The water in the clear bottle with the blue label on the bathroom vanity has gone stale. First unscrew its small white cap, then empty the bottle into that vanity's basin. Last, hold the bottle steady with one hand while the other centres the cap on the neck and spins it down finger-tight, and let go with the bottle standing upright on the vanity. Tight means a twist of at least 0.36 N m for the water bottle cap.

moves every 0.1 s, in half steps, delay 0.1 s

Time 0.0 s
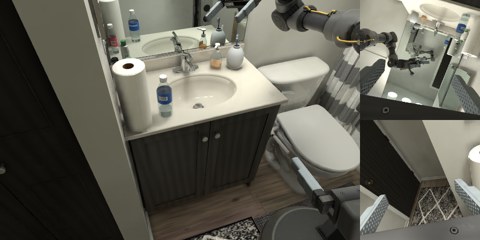C544 R531568427435537434439526575110e609590493 L563579308494526597401512491110e608601219

hold
R492514503502500499500
R480534506502502496500e512498504
R467560512504506495500e517504504 L500500500
R460580516507508496496
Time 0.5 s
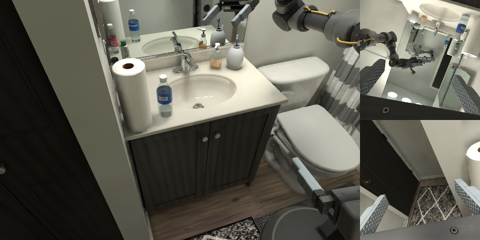C544 R528573428435539435440526576110e610590493 L563579308494526597401512491110e608601219

R461594520508510495500
R464602525508512495495
R470604527510514496500
R473606529511516498500
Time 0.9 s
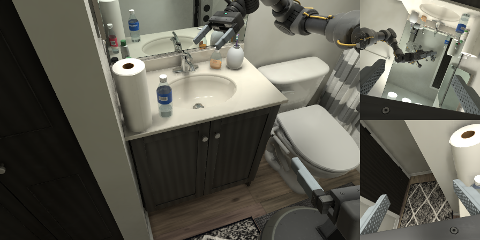C544 R520593432432545442447523581105e613595492 L562579308494526597401512491110e608601219

R477608531512516500500e529542493
R477608531513518501497
R478608533511520502500
R477606531512522504500
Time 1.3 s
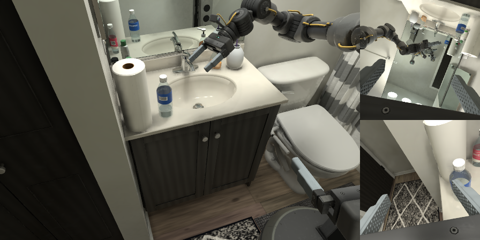C544 R515615438426550455457516589102e618603491 L563579308494526597401512491110e608601219

R476606532510524505500
R473604532512524507500
R468600528512524507500
R463588524512524507497
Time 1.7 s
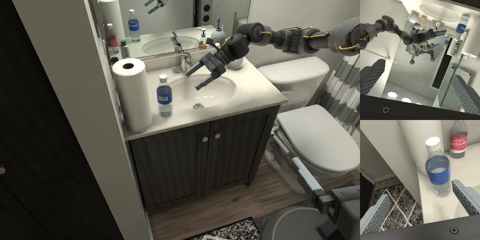C544 R510638445418550471471508595102e623616486 L563579308494526597401512491110e608601219

R460572519510522508500
R463552512507518507500
R474528507504512507500
R489508502502506503500
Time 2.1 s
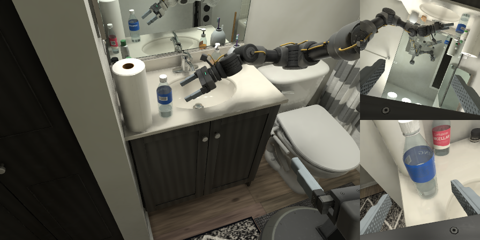C544 R502652449413548486485501599099e623629477 L562579308494526597401512491110e608601219

R497500499
hold
hold
hold
R485512498
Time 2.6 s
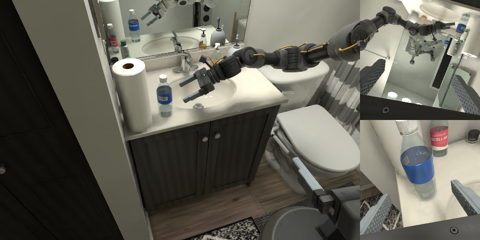C544 R501652449413547488486500599099e622631475 L563579308494526597401512491110e608601219

R467524497
R447536496
R437540495e449522464
R434540493
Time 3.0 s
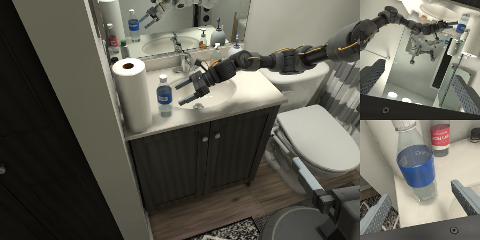C544 R495657448413547488486500599099e617633472 L563578308494526597401512491110e608601219

R435536492
R448526493
R461518494
R480510499
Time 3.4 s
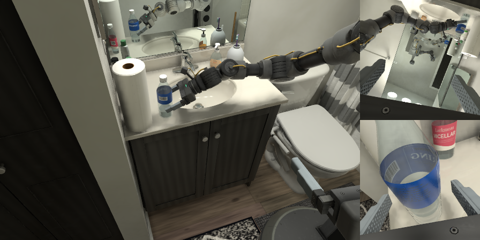C544 R482664447413547488486500599099e605636465 L562579308494526597401512491110e608601219

hold
hold
R502498499500502500494
hold
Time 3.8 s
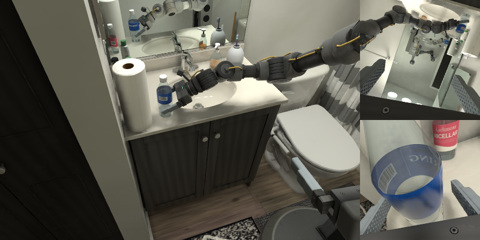C544 R479666447413547488486500599099e603636464 L563579308494526597401512491110e608601219

R499500498500500500500
hold
R500500500500500500494
hold
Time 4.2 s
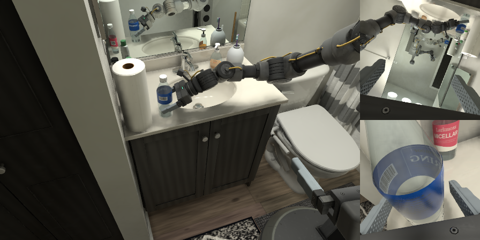C544 R479665447413547488486500599093e603636464 L563579308494526597401512491110e608601219

R500500500500500500494
hold
R500498500500500500494
hold
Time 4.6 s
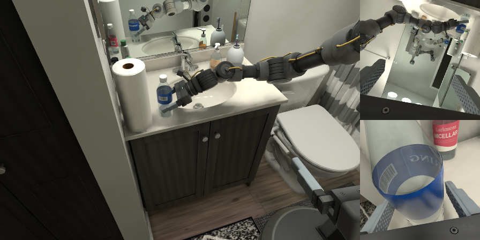C544 R479666447413547488486500599081e603637463 L563579308494526597401512491110e608601219

R501500502500500500494
hold
R500500500500500500494
hold
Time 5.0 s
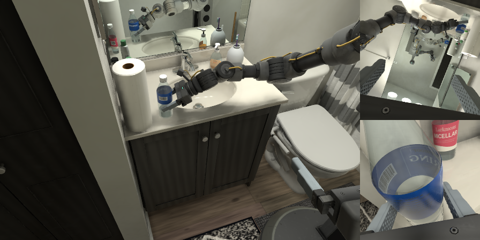C544 R479666447413547488486500599069e603636464 L563579308494526597401512491110e608601219

R500498500500500500494
hold
R500500500500500500494
hold
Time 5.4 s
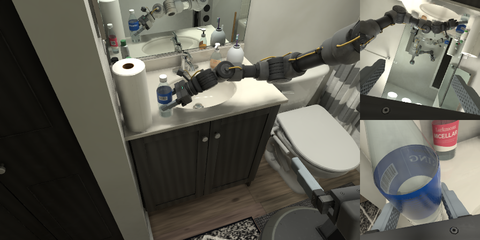C544 R479666447413547488486500599059e603636464 L563579308494526597401512491110e608601219

R502500499500500500494
hold
hold
R510478496500500500494 L500504507492502503500e497480495
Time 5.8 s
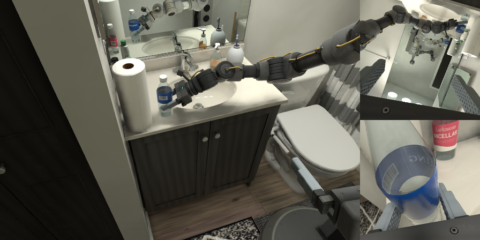C544 R479666447413547488487500599054e603636464 L563579308494526597401512491110e608601219

R521454489 L497510514484502508493e492460491
R540436474501500502504 L495516522474504512500e486440493
R555434460e533496519 L496522527471506514492e478428500
R567438445500494500500e535494521 L493522530468508513500e474422507
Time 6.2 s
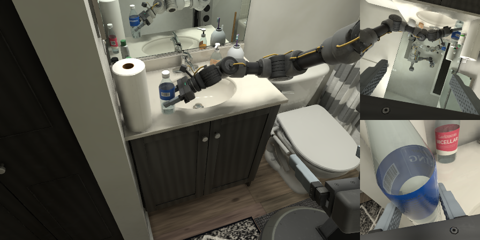C544 R484658444413547488487500599053e606635467 L562581311495535593401507492103e606594217

R571446433499488498500e528490522 L492524531466508514495e471418514
R573458425499482498500 L491524530465508513500e469416522
R574466419501480497500 L492524529465510513495e471416528
R575476417501480497500 L495524529465512513500e472416537
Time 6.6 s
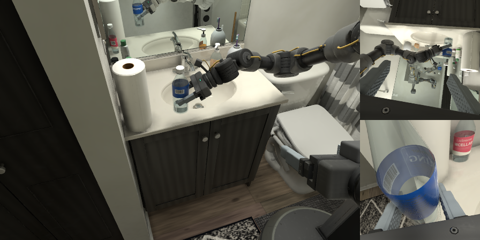C544 R498647431414548482480500598053e613633471 L560586317496556583400495498094e600577220

R574480412501480497500 L492526529465512513496e473414543
R574488408499478498500 L492526529465512513500e475416549
R571494407500478500500 L492526529466512510495e477416557
R569500404500478500500 L492526529466514510500e478418566
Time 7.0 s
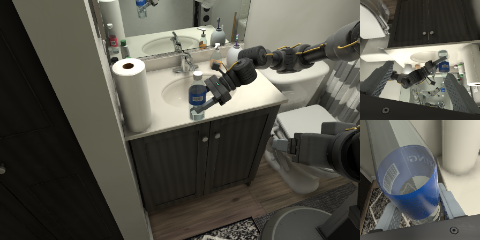C544 R513642413418549471466500594053e615631473 L559591324496574567401487509085e595560229

R566502403499480498500 L491524527465516508496e481420574
R563508402499480498500 L493524526465516508500e485424581
R562510401500478500500 L493524526465516508495e488428589
R558514401500478500500 L493526526467516507500e489440595
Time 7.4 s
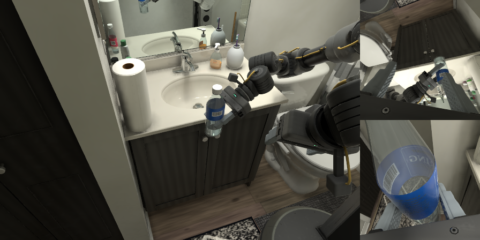C544 R527643393423549459453500588053e614636469 L557597330498588547404485524076e591543245

R556514398498480501500 L493526526465518505495e493444604
R552518400498480501500 L493526526466518503500e499448610
R550520399498480501500 L493524526468516502496e505452615
R546520394498480501500 L493524526468516502500
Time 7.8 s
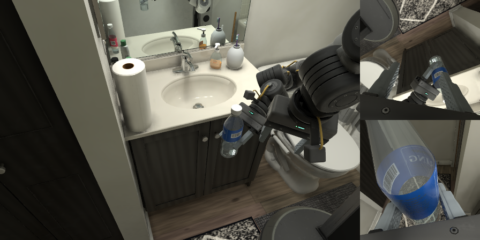C544 R539646372430549448441500581053e615646457 L555602335499597524408489539066e589531266

R543520397498480501500 L495520522472516501500
R536520401498480501500 L495516518477512501500
R531516407498482501500 L496512512484508501500e510490565
R523512424498486501500 L499508506491506501500
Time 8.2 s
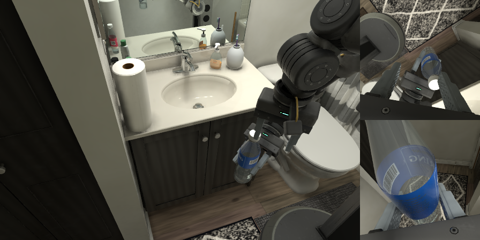C544 R547651350437548438430500571053e619658437 L554607340500600504413498550062e591526288

R517508444498490501500
R509504470
hold
hold
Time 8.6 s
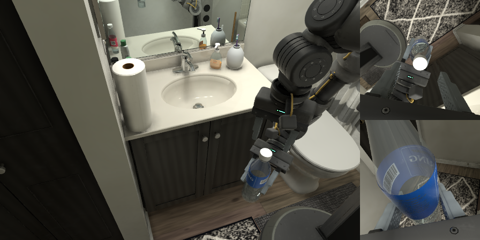C544 R551653338442547433424500566053e623662425 L554608341500600500415500552062e592525292

hold
hold
L500516500500500500494
L500534500500500500488
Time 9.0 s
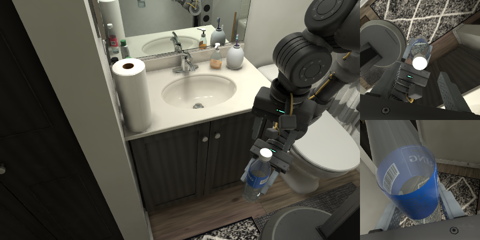C544 R551653338442547433424500566053e623662425 L554608341500600500415500552062e592525292

L500546500
R500500500 L500548500500500500496
L503544501
L502534499
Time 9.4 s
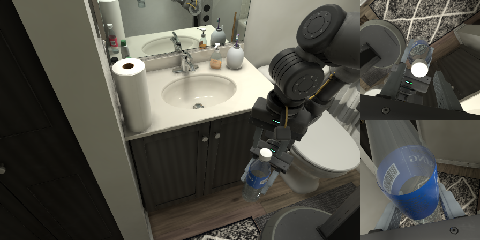C544 R551653338442547433425500566053e623662425 L553616341500600500415500552046e589530292

L502518499
hold
L500500500
L500498500500500500460
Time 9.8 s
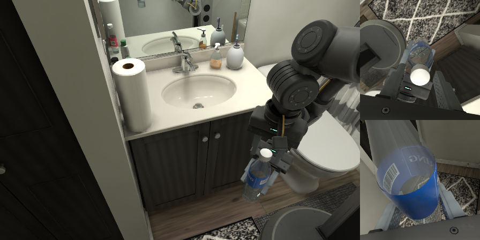C544 R551653338442547433425500566053e623662425 L554621341500600500415500552046e588533292

L500500500500500500460
L500500500500500500460
L500500500500500500467
hold
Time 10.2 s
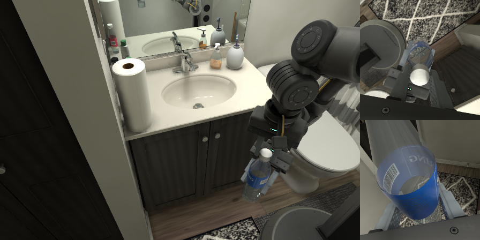C544 R551653338442547433425500566053e623662425 L554621341500600500415500552029e588533292

hold
hold
hold
L500498500500456500500
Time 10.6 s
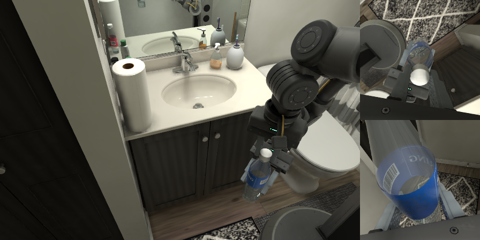C544 R551653338442547433425500566053e623662425 L554621341500600500415500552028e588533292

L500498500500414500500
L498498501501390502500e496510493
L499498498501390502500e501498497
L501498497500392500500e501498497
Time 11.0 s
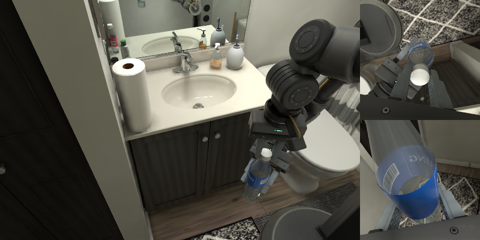C544 R551653338443547432424501565053e622662426 L554621341500600500400500507028e587536291

L502498499500392500500e500500500
L500498500500394500500e500500500
R500500500501500502500 L498498501498392501500e501500502
R500498500 L500498500498394501500e502496503
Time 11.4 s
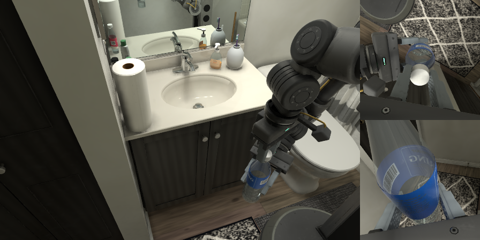C544 R551653338442547433425501566053e622662425 L554621341500600500425500434028e587536291

L500498500500394500500e501498502
L502496499500392500500e501496502
L500498500500392500500e499500503
L500498500500394500500e500498504
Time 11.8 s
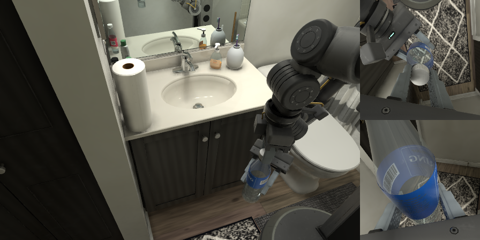C544 R551653338442547433425501566053e622662425 L554621341500600500492500400028e587535290

L500498500499394498500e502498503
L500496500499394498500e500500504
L500498500500394500500e501498502
L502498499500394500500e501498502
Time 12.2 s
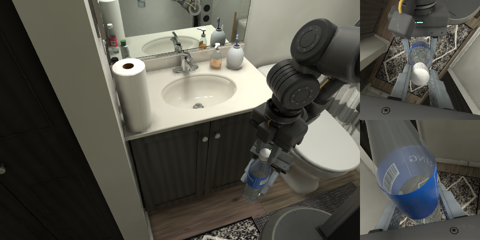C544 R551653338442547433425501566053e622662425 L554621341500600500564500423028e587535291

L502498499500394500500e501498502
L500496500500392500500e501498502
L500496500499394498500e501500502
L500498500501394497500e501498502
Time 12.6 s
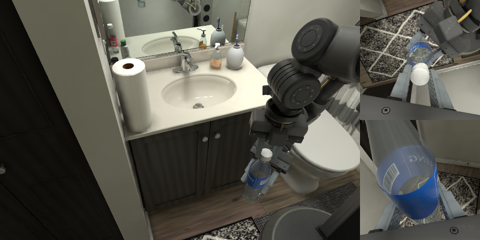C544 R551653338442547433425500566053e622662425 L554621341499600500599501489028e587535291

L500498500502392499500e499500498
L502496499500394500500e501498497
L502496499500392500500e502498499
L502498499500394500500e499502498
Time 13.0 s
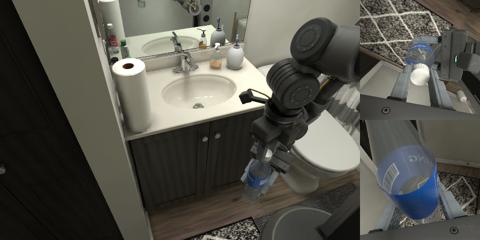C544 R551653338442547433424500566053e622662425 L553620341500600500578500562028e587535291

L500496500502402499500
L500494500502436499500
R500500500 L500492500500476500500
L503486501
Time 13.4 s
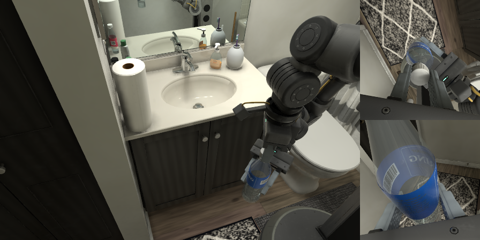C544 R551653338442547433424500566053e623662425 L553620341500600500525500597028e587536290

L503480501
L500486500500500500500
L500494500
hold
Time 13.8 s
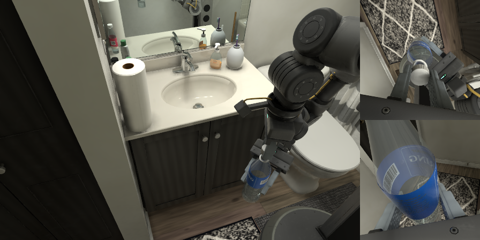C544 R551653338442547433425500566053e623662425 L554617341500600500523500597028e587535290

hold
L500480500e513474506
R500498504 L500460500e523456509
R495498525498504497500 L502460499e519462507
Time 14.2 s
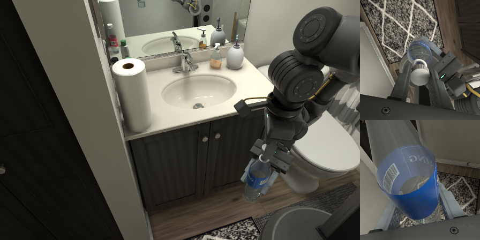C544 R551653338442547433425500566053e623662425 L553615341500600500523500597028e588533291

R487498551494510494500 L503472501
R479500575490514492500 L500488500
R475500592488518489500 L498496501
R473498603488520489500
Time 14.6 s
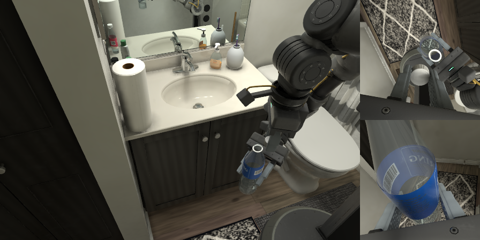C544 R548653347440547435429505570053e622659435 L554609341500600500523500597028e591527292

R472498608487522487500
R472498608485524488500e532460577
R470500609485524488500e539462568
R470500609485524488500
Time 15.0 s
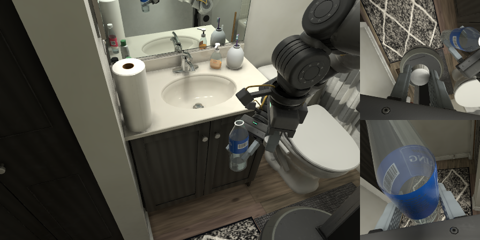C544 R542653370434546440442519579053e626650454 L554609341500600500523500597028e591527292

R470498609484524489500
R470498609484524489500
R470500609484524489500
R470498609482526490500
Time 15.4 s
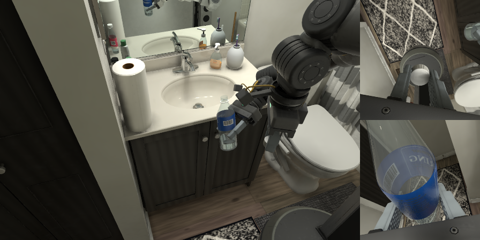C544 R536653393429545446458533584053e634641467 L554609341500600500523500597028e591527292

R470498609479526490500
R468498610479526490500
R470498609479526490500e520482516
R470498609477528491500e516486511
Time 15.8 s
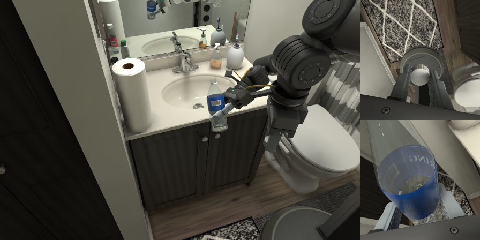C544 R530652416423544453476548584053e640634474 L554609341500600500523500597028e591527292

R469496608477528491500e513488509
R471496599477528491500e506492506
R472496587476528492500e501498502
R478498559471524492500e498506497
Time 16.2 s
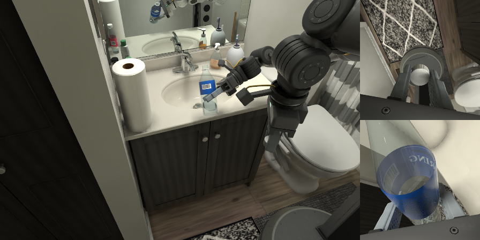C544 R524652438418542462496563577053e642631476 L554609341500600500523500597028e591527292

R483498530470520493500e496512490
R487498506467518493500
R490496492467516493500
R490496485467516493500
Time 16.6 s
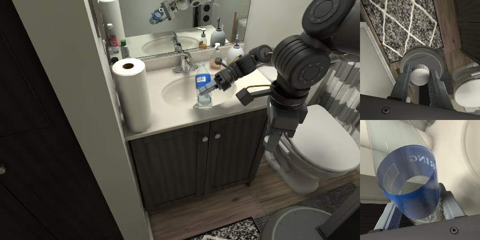C544 R520652447414538466511579561053e641633474 L554609341500600500523500597028e591527292

R491496482465514494500
R491498482465512494500
R490498485465512494500
R490498488464512492500
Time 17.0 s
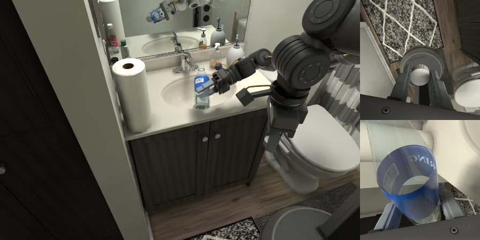C544 R518651444412534466520590538053e640638470 L554609341500600500523500597028e591527292

R488498489464512492500
R489496490464512492500
R490496495464512492500
R490496499464510492500
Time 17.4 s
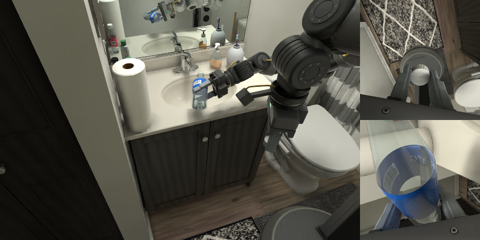C544 R515651441411530465528595511053e638643465 L554609341500600500523500597028e591527292

R489498502465510494500
R488498503465510494500
R489498505464510492500
R489496509464510492500
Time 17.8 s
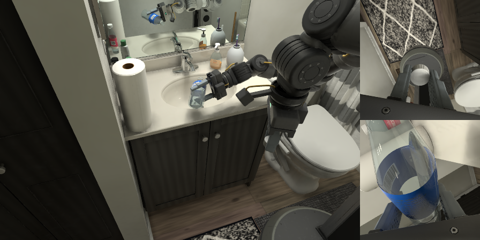C544 R513651441410525465532593483053e637646462 L554609341500600500523500597028e591527292

R489496512464508492500
R488496515464508492500
R489498516464508492500e486510485
R491500520464508492500e486510485
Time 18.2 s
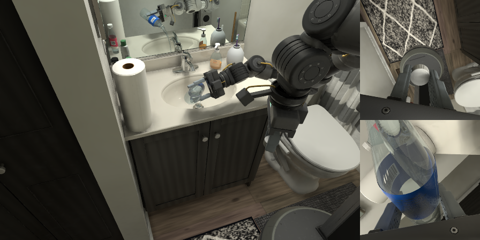C544 R510650444409521464536583457053e634647459 L554609341500600500523500597028e591527292

R490496521464506492500
R490498521466506491500
R491496523470506493500
R493498519475504495500
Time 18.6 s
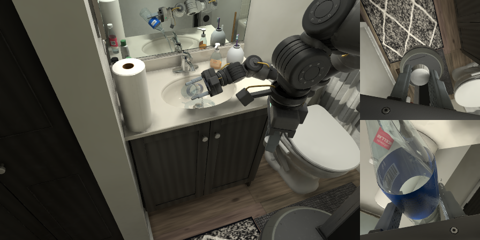C544 R508650448408517464537567435053e631649457 L554609341500600500523500597028e591527292

R496500512481502496500
R497498507
R499498503497502499500
hold
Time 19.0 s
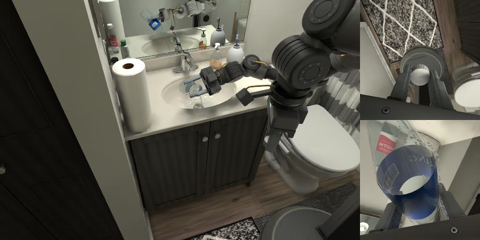C544 R507650451408514464538556426053e630649457 L554609341500600500523500597028e591527292

hold
hold
hold
hold
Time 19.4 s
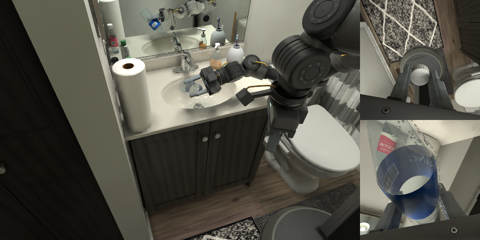C544 R507650451408514464537556426053e630649457 L554609341500600500523500597028e591527292

hold
hold
hold
hold
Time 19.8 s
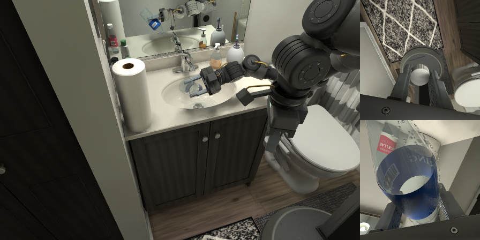C544 R507650451408514464537556426053e630649457 L554609341500600500523500597028e591527292

hold
hold
hold
hold
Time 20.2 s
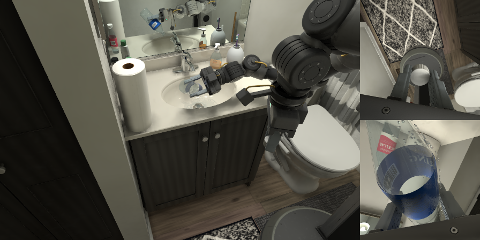C544 R507650451408514464537556426053e630649457 L554609341500600500523500597028e591527292

hold
hold
hold
hold
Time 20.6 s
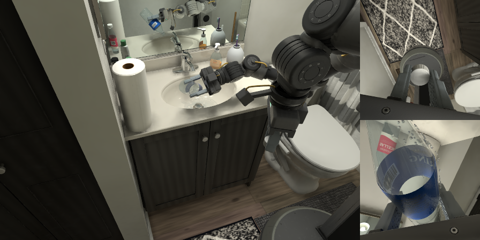C544 R507650451408514464537556426053e630649457 L554609341500600500523500597028e591527292

hold
hold
hold
R502500499508496502500
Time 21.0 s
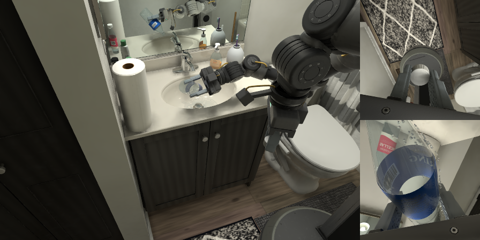C544 R507650451408514464537556426053e630649457 L554609341500600500523500597028e591527292

R502500499517494504500
R502500499525492505500
R501500497530490509500
R501500497533488510500
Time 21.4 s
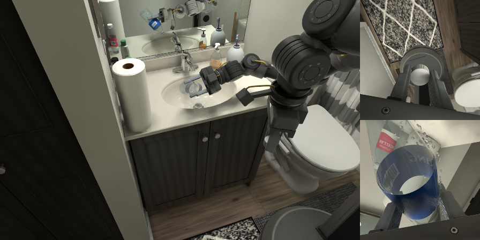C544 R507650451409516463538564433053e630647459 L554609341500600500523500597028e591527292

R502500499534488509500
R502502499534488509500
R502502499534486512500
R502502499534486512500
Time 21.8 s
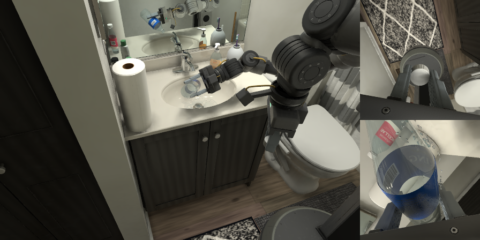C544 R507650451411519459538580455053e629643464 L554609341500600500523500597028e591527292

R501500497534486512500
R501500494534486512500
R505500492534486512500
R508500483533486510500
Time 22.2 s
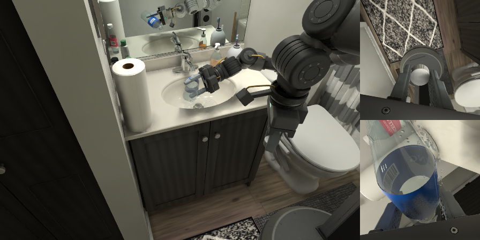C544 R508650450414522455534592480053e629638469 L554609341500600500523500597028e591527292

R512500474532486513500
R515500464532484513500e507498503
R519500455532484513500e508500502
R520500447530484514500
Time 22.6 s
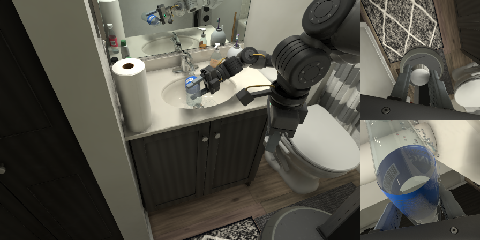C544 R510651445416526452527596506053e630636472 L554609341500600500523500597028e591527292

R523502440531482516500
R526502433530482514500
R529500430530484514500
R531500423530482514500
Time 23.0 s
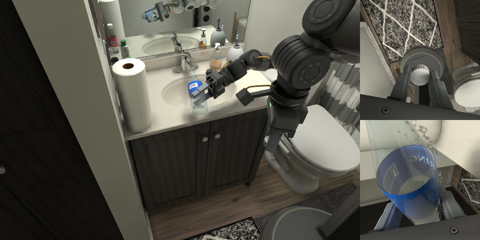C544 R514651433420530448515594530053e632636472 L554609341500600500523500597028e591527292

R533502417530482514500
R534502412530482517500
R535500409530482517500
R536500408529480515500e498522478
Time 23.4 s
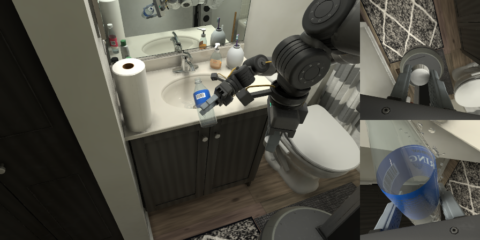C544 R521652416423533446500586552053e634638471 L554609341500600500523500597028e591527292

R536500408527480516500e494524473
R537502405527480516500
R537502403528480518500
R538500404528480518500
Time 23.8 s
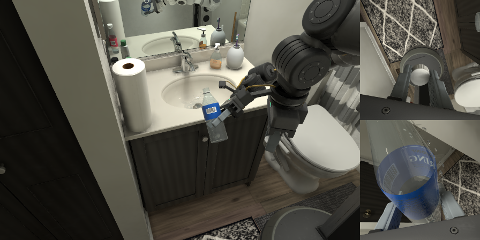C544 R528652397427536442483572567053e632643465 L554609341500600500523500597028e591527292

R538500407527480516500
R538502407527478516500
R536502408525478517500
R535500409525478517500
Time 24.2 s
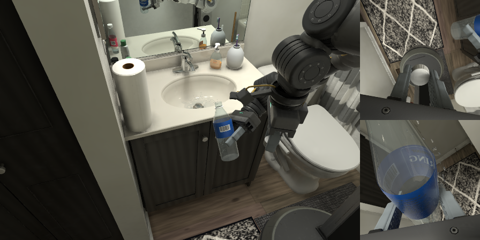C544 R536652377431540440464554576053e629649457 L554609341500600500523500597028e591527292

R536500411526478519500
R533500417526478519500
R532502420524478518500
R531502426524478518500
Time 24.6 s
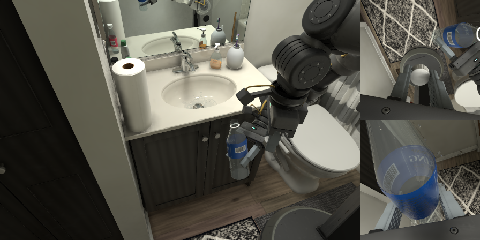C544 R543652358435543437446533578053e625656444 L554609341500600500523500597028e591527292

R529500430524478518500e493524433
R523500440522478517500
R520500449520480516500
R515502464516484514500
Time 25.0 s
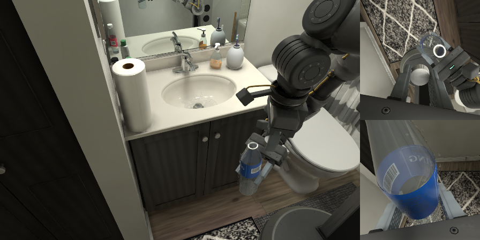C544 R548653343439546435431512572053e623661431 L554609341500600500523500597028e591527292

R513500475511488510500
R507500488506494506500
R502500496
hold
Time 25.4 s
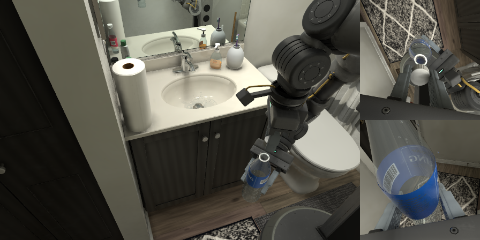C544 R551653338442547434425500566053e622662426 L554609341500600500523500597028e591527292

hold
hold
hold
hold
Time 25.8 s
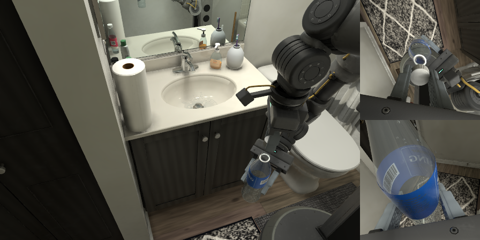C544 R551653338442547434425500566053e622662426 L554609341500600500523500597028e591527292

hold
hold
hold
hold
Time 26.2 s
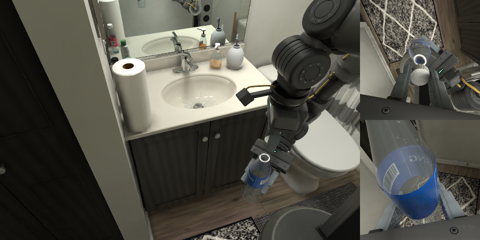C544 R551653338442547434425500566053e622662426 L554609341500600500523500597028e591527292

hold
hold
hold
hold
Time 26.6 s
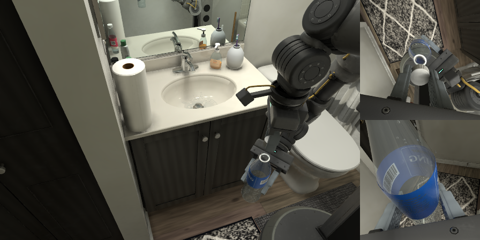C544 R551653338442547434425500566053e622662426 L554609341500600500523500597028e591527292

hold
hold
hold
hold
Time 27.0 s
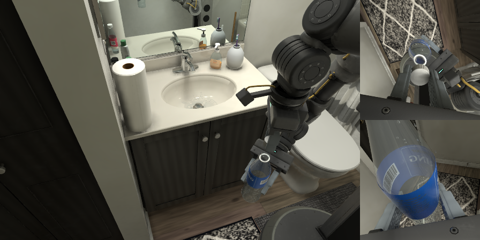C544 R551653338442547434425500566053e622662426 L554609341500600500523500597028e591527292

L502520499
L502538499
L500544500
L500536500
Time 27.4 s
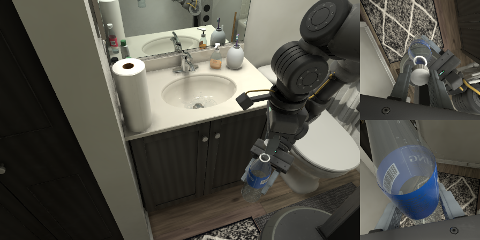C544 R551653338442547434425500566053e622662426 L554613341500600500523500597028e590530291

L502526499
L502520499
L500514500
L500510500
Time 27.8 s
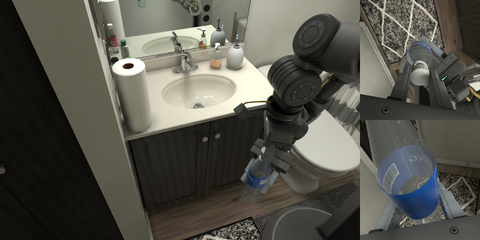C544 R551653338442547434425500566053e622662426 L554619341500600500523500597028e588534291

L500506500
hold
hold
hold
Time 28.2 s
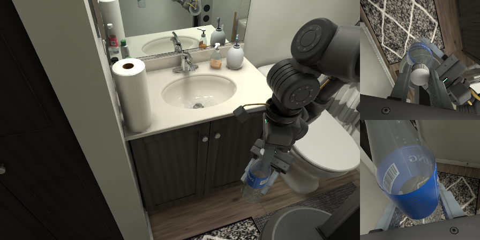C544 R551653338442547434425500566053e622662426 L554620341500600500523500597028e587535291

hold
L502502499500544500500
L502502499500588500500e510478508
L502502499500608500500
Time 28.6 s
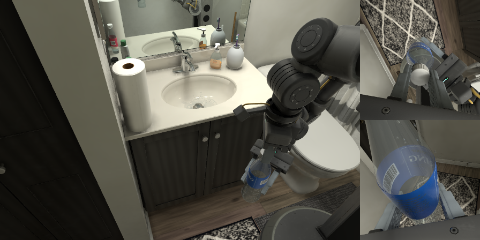C544 R551653338442547434425500566053e623662426 L554621341500600500534500594028e588534291

L502502499500610500500
L500502500499610498500e515474516
L500502500499608498500
L502502499500610500500e508488509
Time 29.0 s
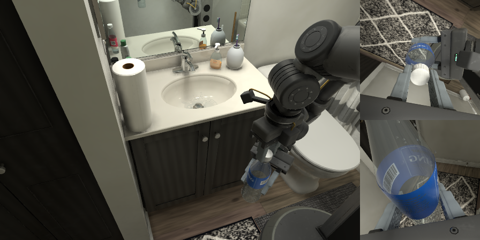C544 R551653338442547434425500566053e622662426 L554621341500600500591500542028e590529293

L502502499500608500500e500500500
L501502497499610498500e497506499
L499502498499608498500e498504501
L500502500500608500500e500502500
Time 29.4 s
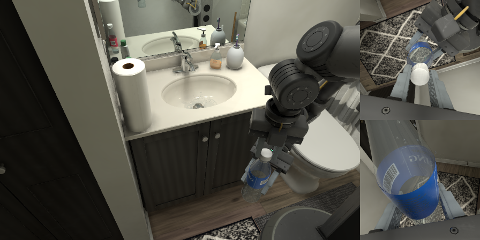C544 R551653338442547434425500566053e622662426 L554621341500600500593500464028e592527294

L500500500500610500500e500500500
L500500500499610498500e499502503
L499502498499610498500e499502503
L499502498500610500500e497504499
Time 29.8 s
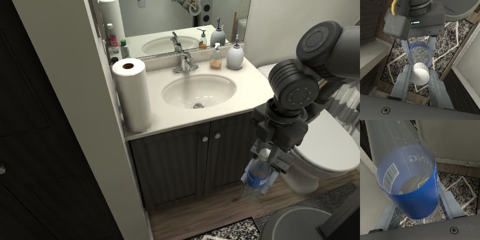C544 R551653338442547434425501566053e622662426 L554621341500600500540500408028e592527294

L499502498500610500500e498504497
L500500500500610500500e501500502
L500500500500608500500e500500504
L500500500500608500500e499500503
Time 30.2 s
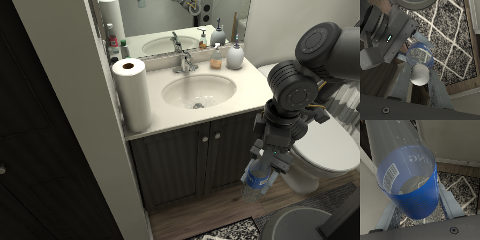C544 R551653338442547434425501566053e622662426 L554621341500600501462501407028e591527294

R500498500501498502500 L500502500500610500500e498502501
L500502500500612500500e499502503
L500502500500606500500e498504501
L501502502500596500500
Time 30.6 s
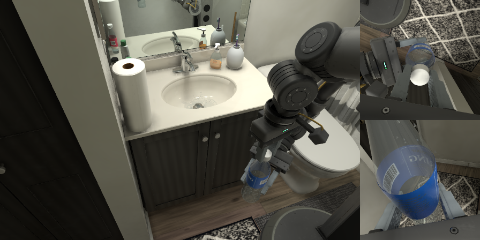C544 R551653338442547433424501565053e621662427 L554621341500600500408500461028e591527294

L503502501500580500500e501500502
L503502501500566500500e497504499
L503502501500552500500
L502502499500534500500
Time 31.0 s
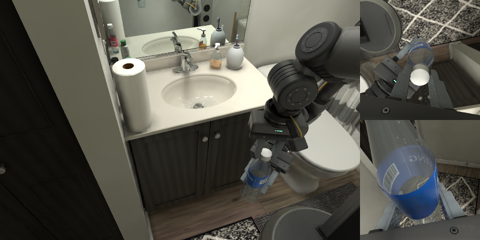C544 R551653338441547434426500567053e623662425 L554621341500600500402500519028e591527294

hold
R503500498
hold
L503502501499506498518
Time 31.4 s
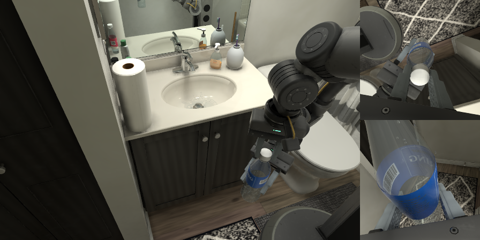C544 R550653338440547435427500568053e624662424 L554621341500600500405500530028e592527294

hold
L503502501500508500500
L500502500
L499496498500504500509
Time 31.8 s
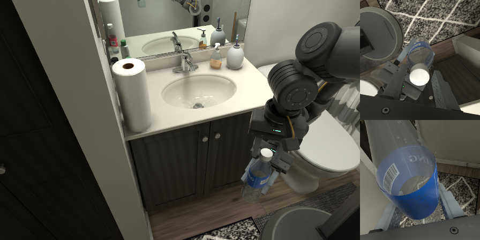C544 R551653338442547433425500566053e622662426 L554621341500600500405500532046e592527294

L500478500
L502456499500500500505e511482498
L502440499e515474498
L500436500e516474499
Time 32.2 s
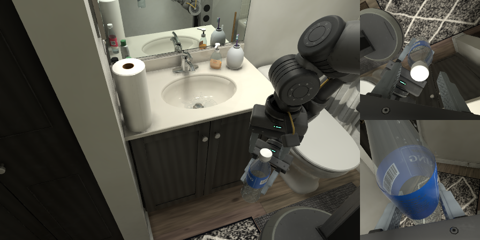C544 R551653338442547433424500565053e621662427 L554617341500600500406500533060e593525294

L500456500e510482501
hold
hold
L500502500
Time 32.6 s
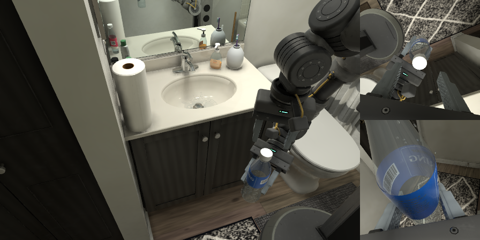C544 R551653338442547433424500565053e621662427 L554608341500600500406500533060e595521294

R498500504500502500500
R487500520500506500500
R472502542502510499500
R457502563502514499500
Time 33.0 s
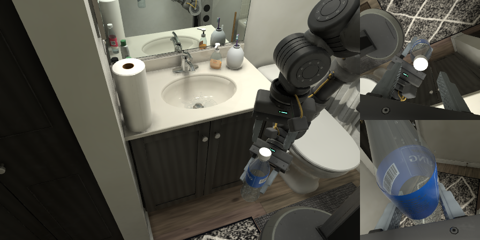C544 R550653339441547434426500567053e622661427 L554608341500600500406500533060e595521294

R446502579502518499500
R442502587502520499500
R438500592502520499500
R437498595502522499500
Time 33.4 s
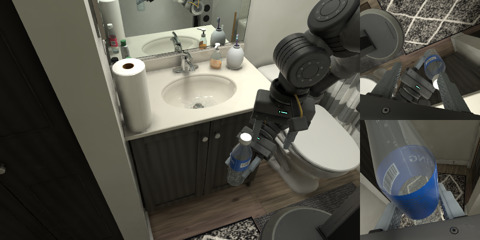C544 R539654355434548442434500575053e618657438 L554608341500600500406500533060e595521294

R439500594502522499500e496478543
R440500593500522500500e501480535
R439500594500522500500e498480534
R440498593500522500500e496482531
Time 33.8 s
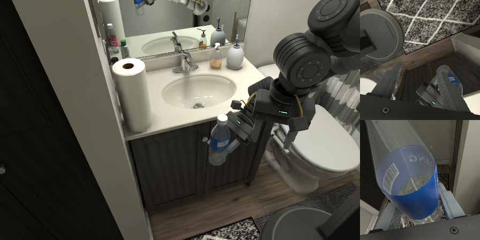C544 R526654375427549453446500584053e617652449 L554608341500600500406500533060e595521294

R440496595501522502500e494482528
R440496595501522502500e493482523
R440498595501522502500e493484519
R439498594501522502500e493486514
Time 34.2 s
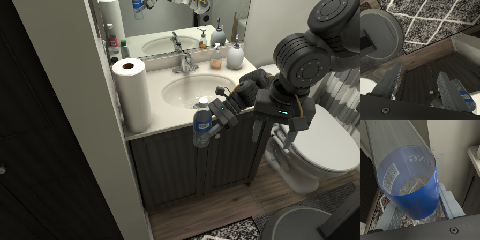C544 R514653395420549465460500592053e615648455 L554608341500600500406500533060e595521294

R439498594501522502500e489488512
R440498595499522503500e487490509
R440500595499522503500e485492507
R443502593499520503500e482490505
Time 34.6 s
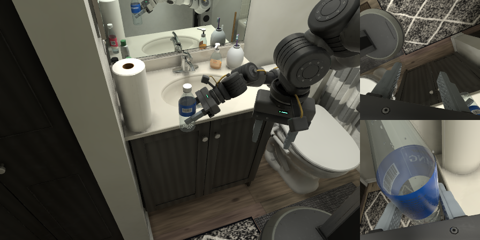C544 R501653415415548478475500597053e613645458 L554608341500600500406500533060e595521294

R443504593499518503500e477488505
R441510590e473482510
R441516585500504500500e467476512
R448528571
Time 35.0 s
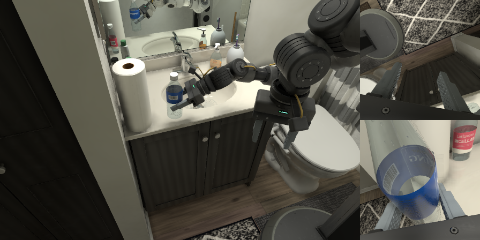C544 R489654435412547488486500599053e609642460 L554608341500600500406500533060e595521294

R459540555
R476542529
R489538509
R497528499
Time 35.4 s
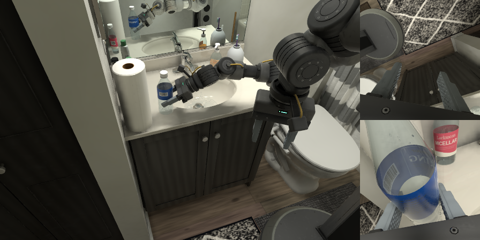C544 R480661447413547488486500599053e603639461 L554608341500600500406500533060e595521294

R501516497
R502506499
hold
hold
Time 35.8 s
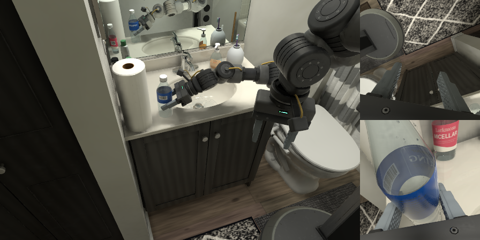C544 R479665447412547488486500599053e603640460 L554608341500600500406500533060e595521294

R500502500500500500540
R500502500500500500540
R500502500500500500540
R500500500500500500535
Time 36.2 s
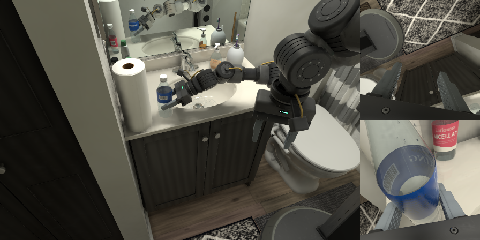C544 R479666447412547488486500599058e603640460 L554608341500600500406500533060e595521294

hold
hold
hold
hold
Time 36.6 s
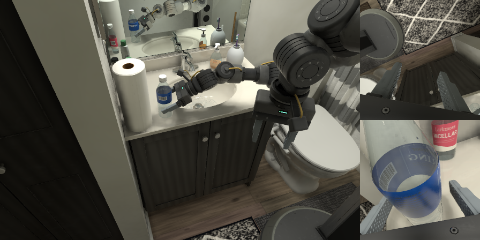C544 R479666447412547488486500599093e603640460 L554608341500600500406500533060e595521294

R512494500
R534486505
R560476509e554502525
R580468510e572500530
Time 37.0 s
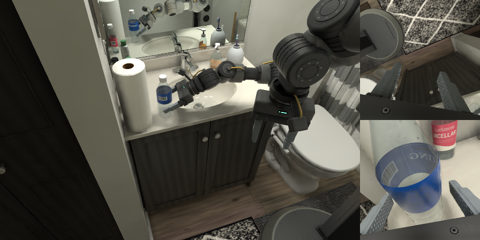C544 R482664447412547488487500599093e606640461 L553608341500600500406500533060e595521294

R590466511e582494535
R589466512e579488535
R577472510e569488530
R561478506e554488522
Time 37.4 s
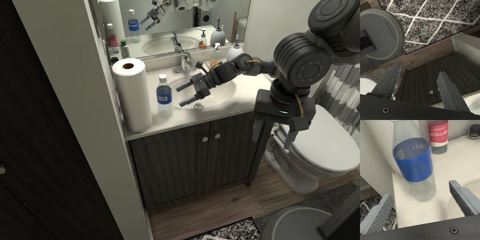C544 R500658450412547488487500599093e622639468 L554608341500600500406500533060e595521294

R538486504e535492513
R517492504e515496505
hold
hold
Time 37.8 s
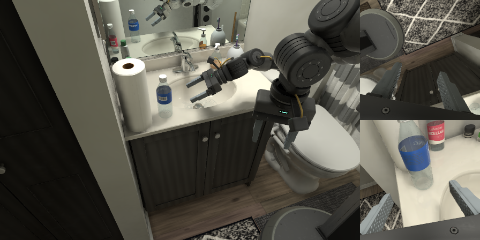C544 R509654451412547488487500599093e630637471 L554608341500600500406500533060e595521294

hold
hold
hold
hold
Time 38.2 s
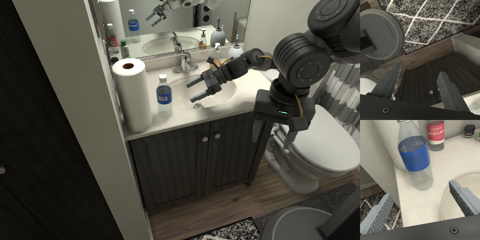C544 R509654451412547488486500599093e630637471 L554608341500600500406500533060e595521294

hold
hold
hold
hold
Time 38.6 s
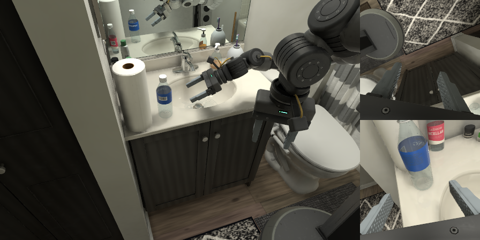C544 R509654451412547488486500599093e630637471 L554608341500600500406500533060e595521294

hold
hold
hold
hold
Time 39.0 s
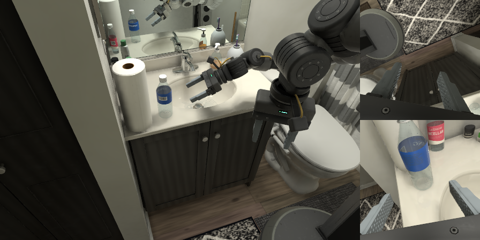C544 R509654451412547488486500599093e630637471 L554608341500600500406500533060e595521294

hold
hold
hold
hold
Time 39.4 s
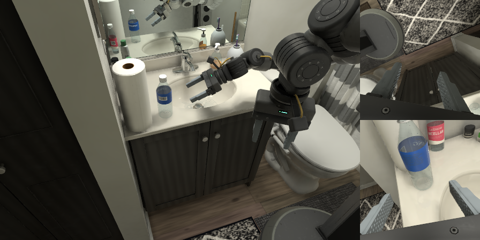C544 R509654451412547488486500599093e630637471 L554608341500600500406500533060e595521294

done
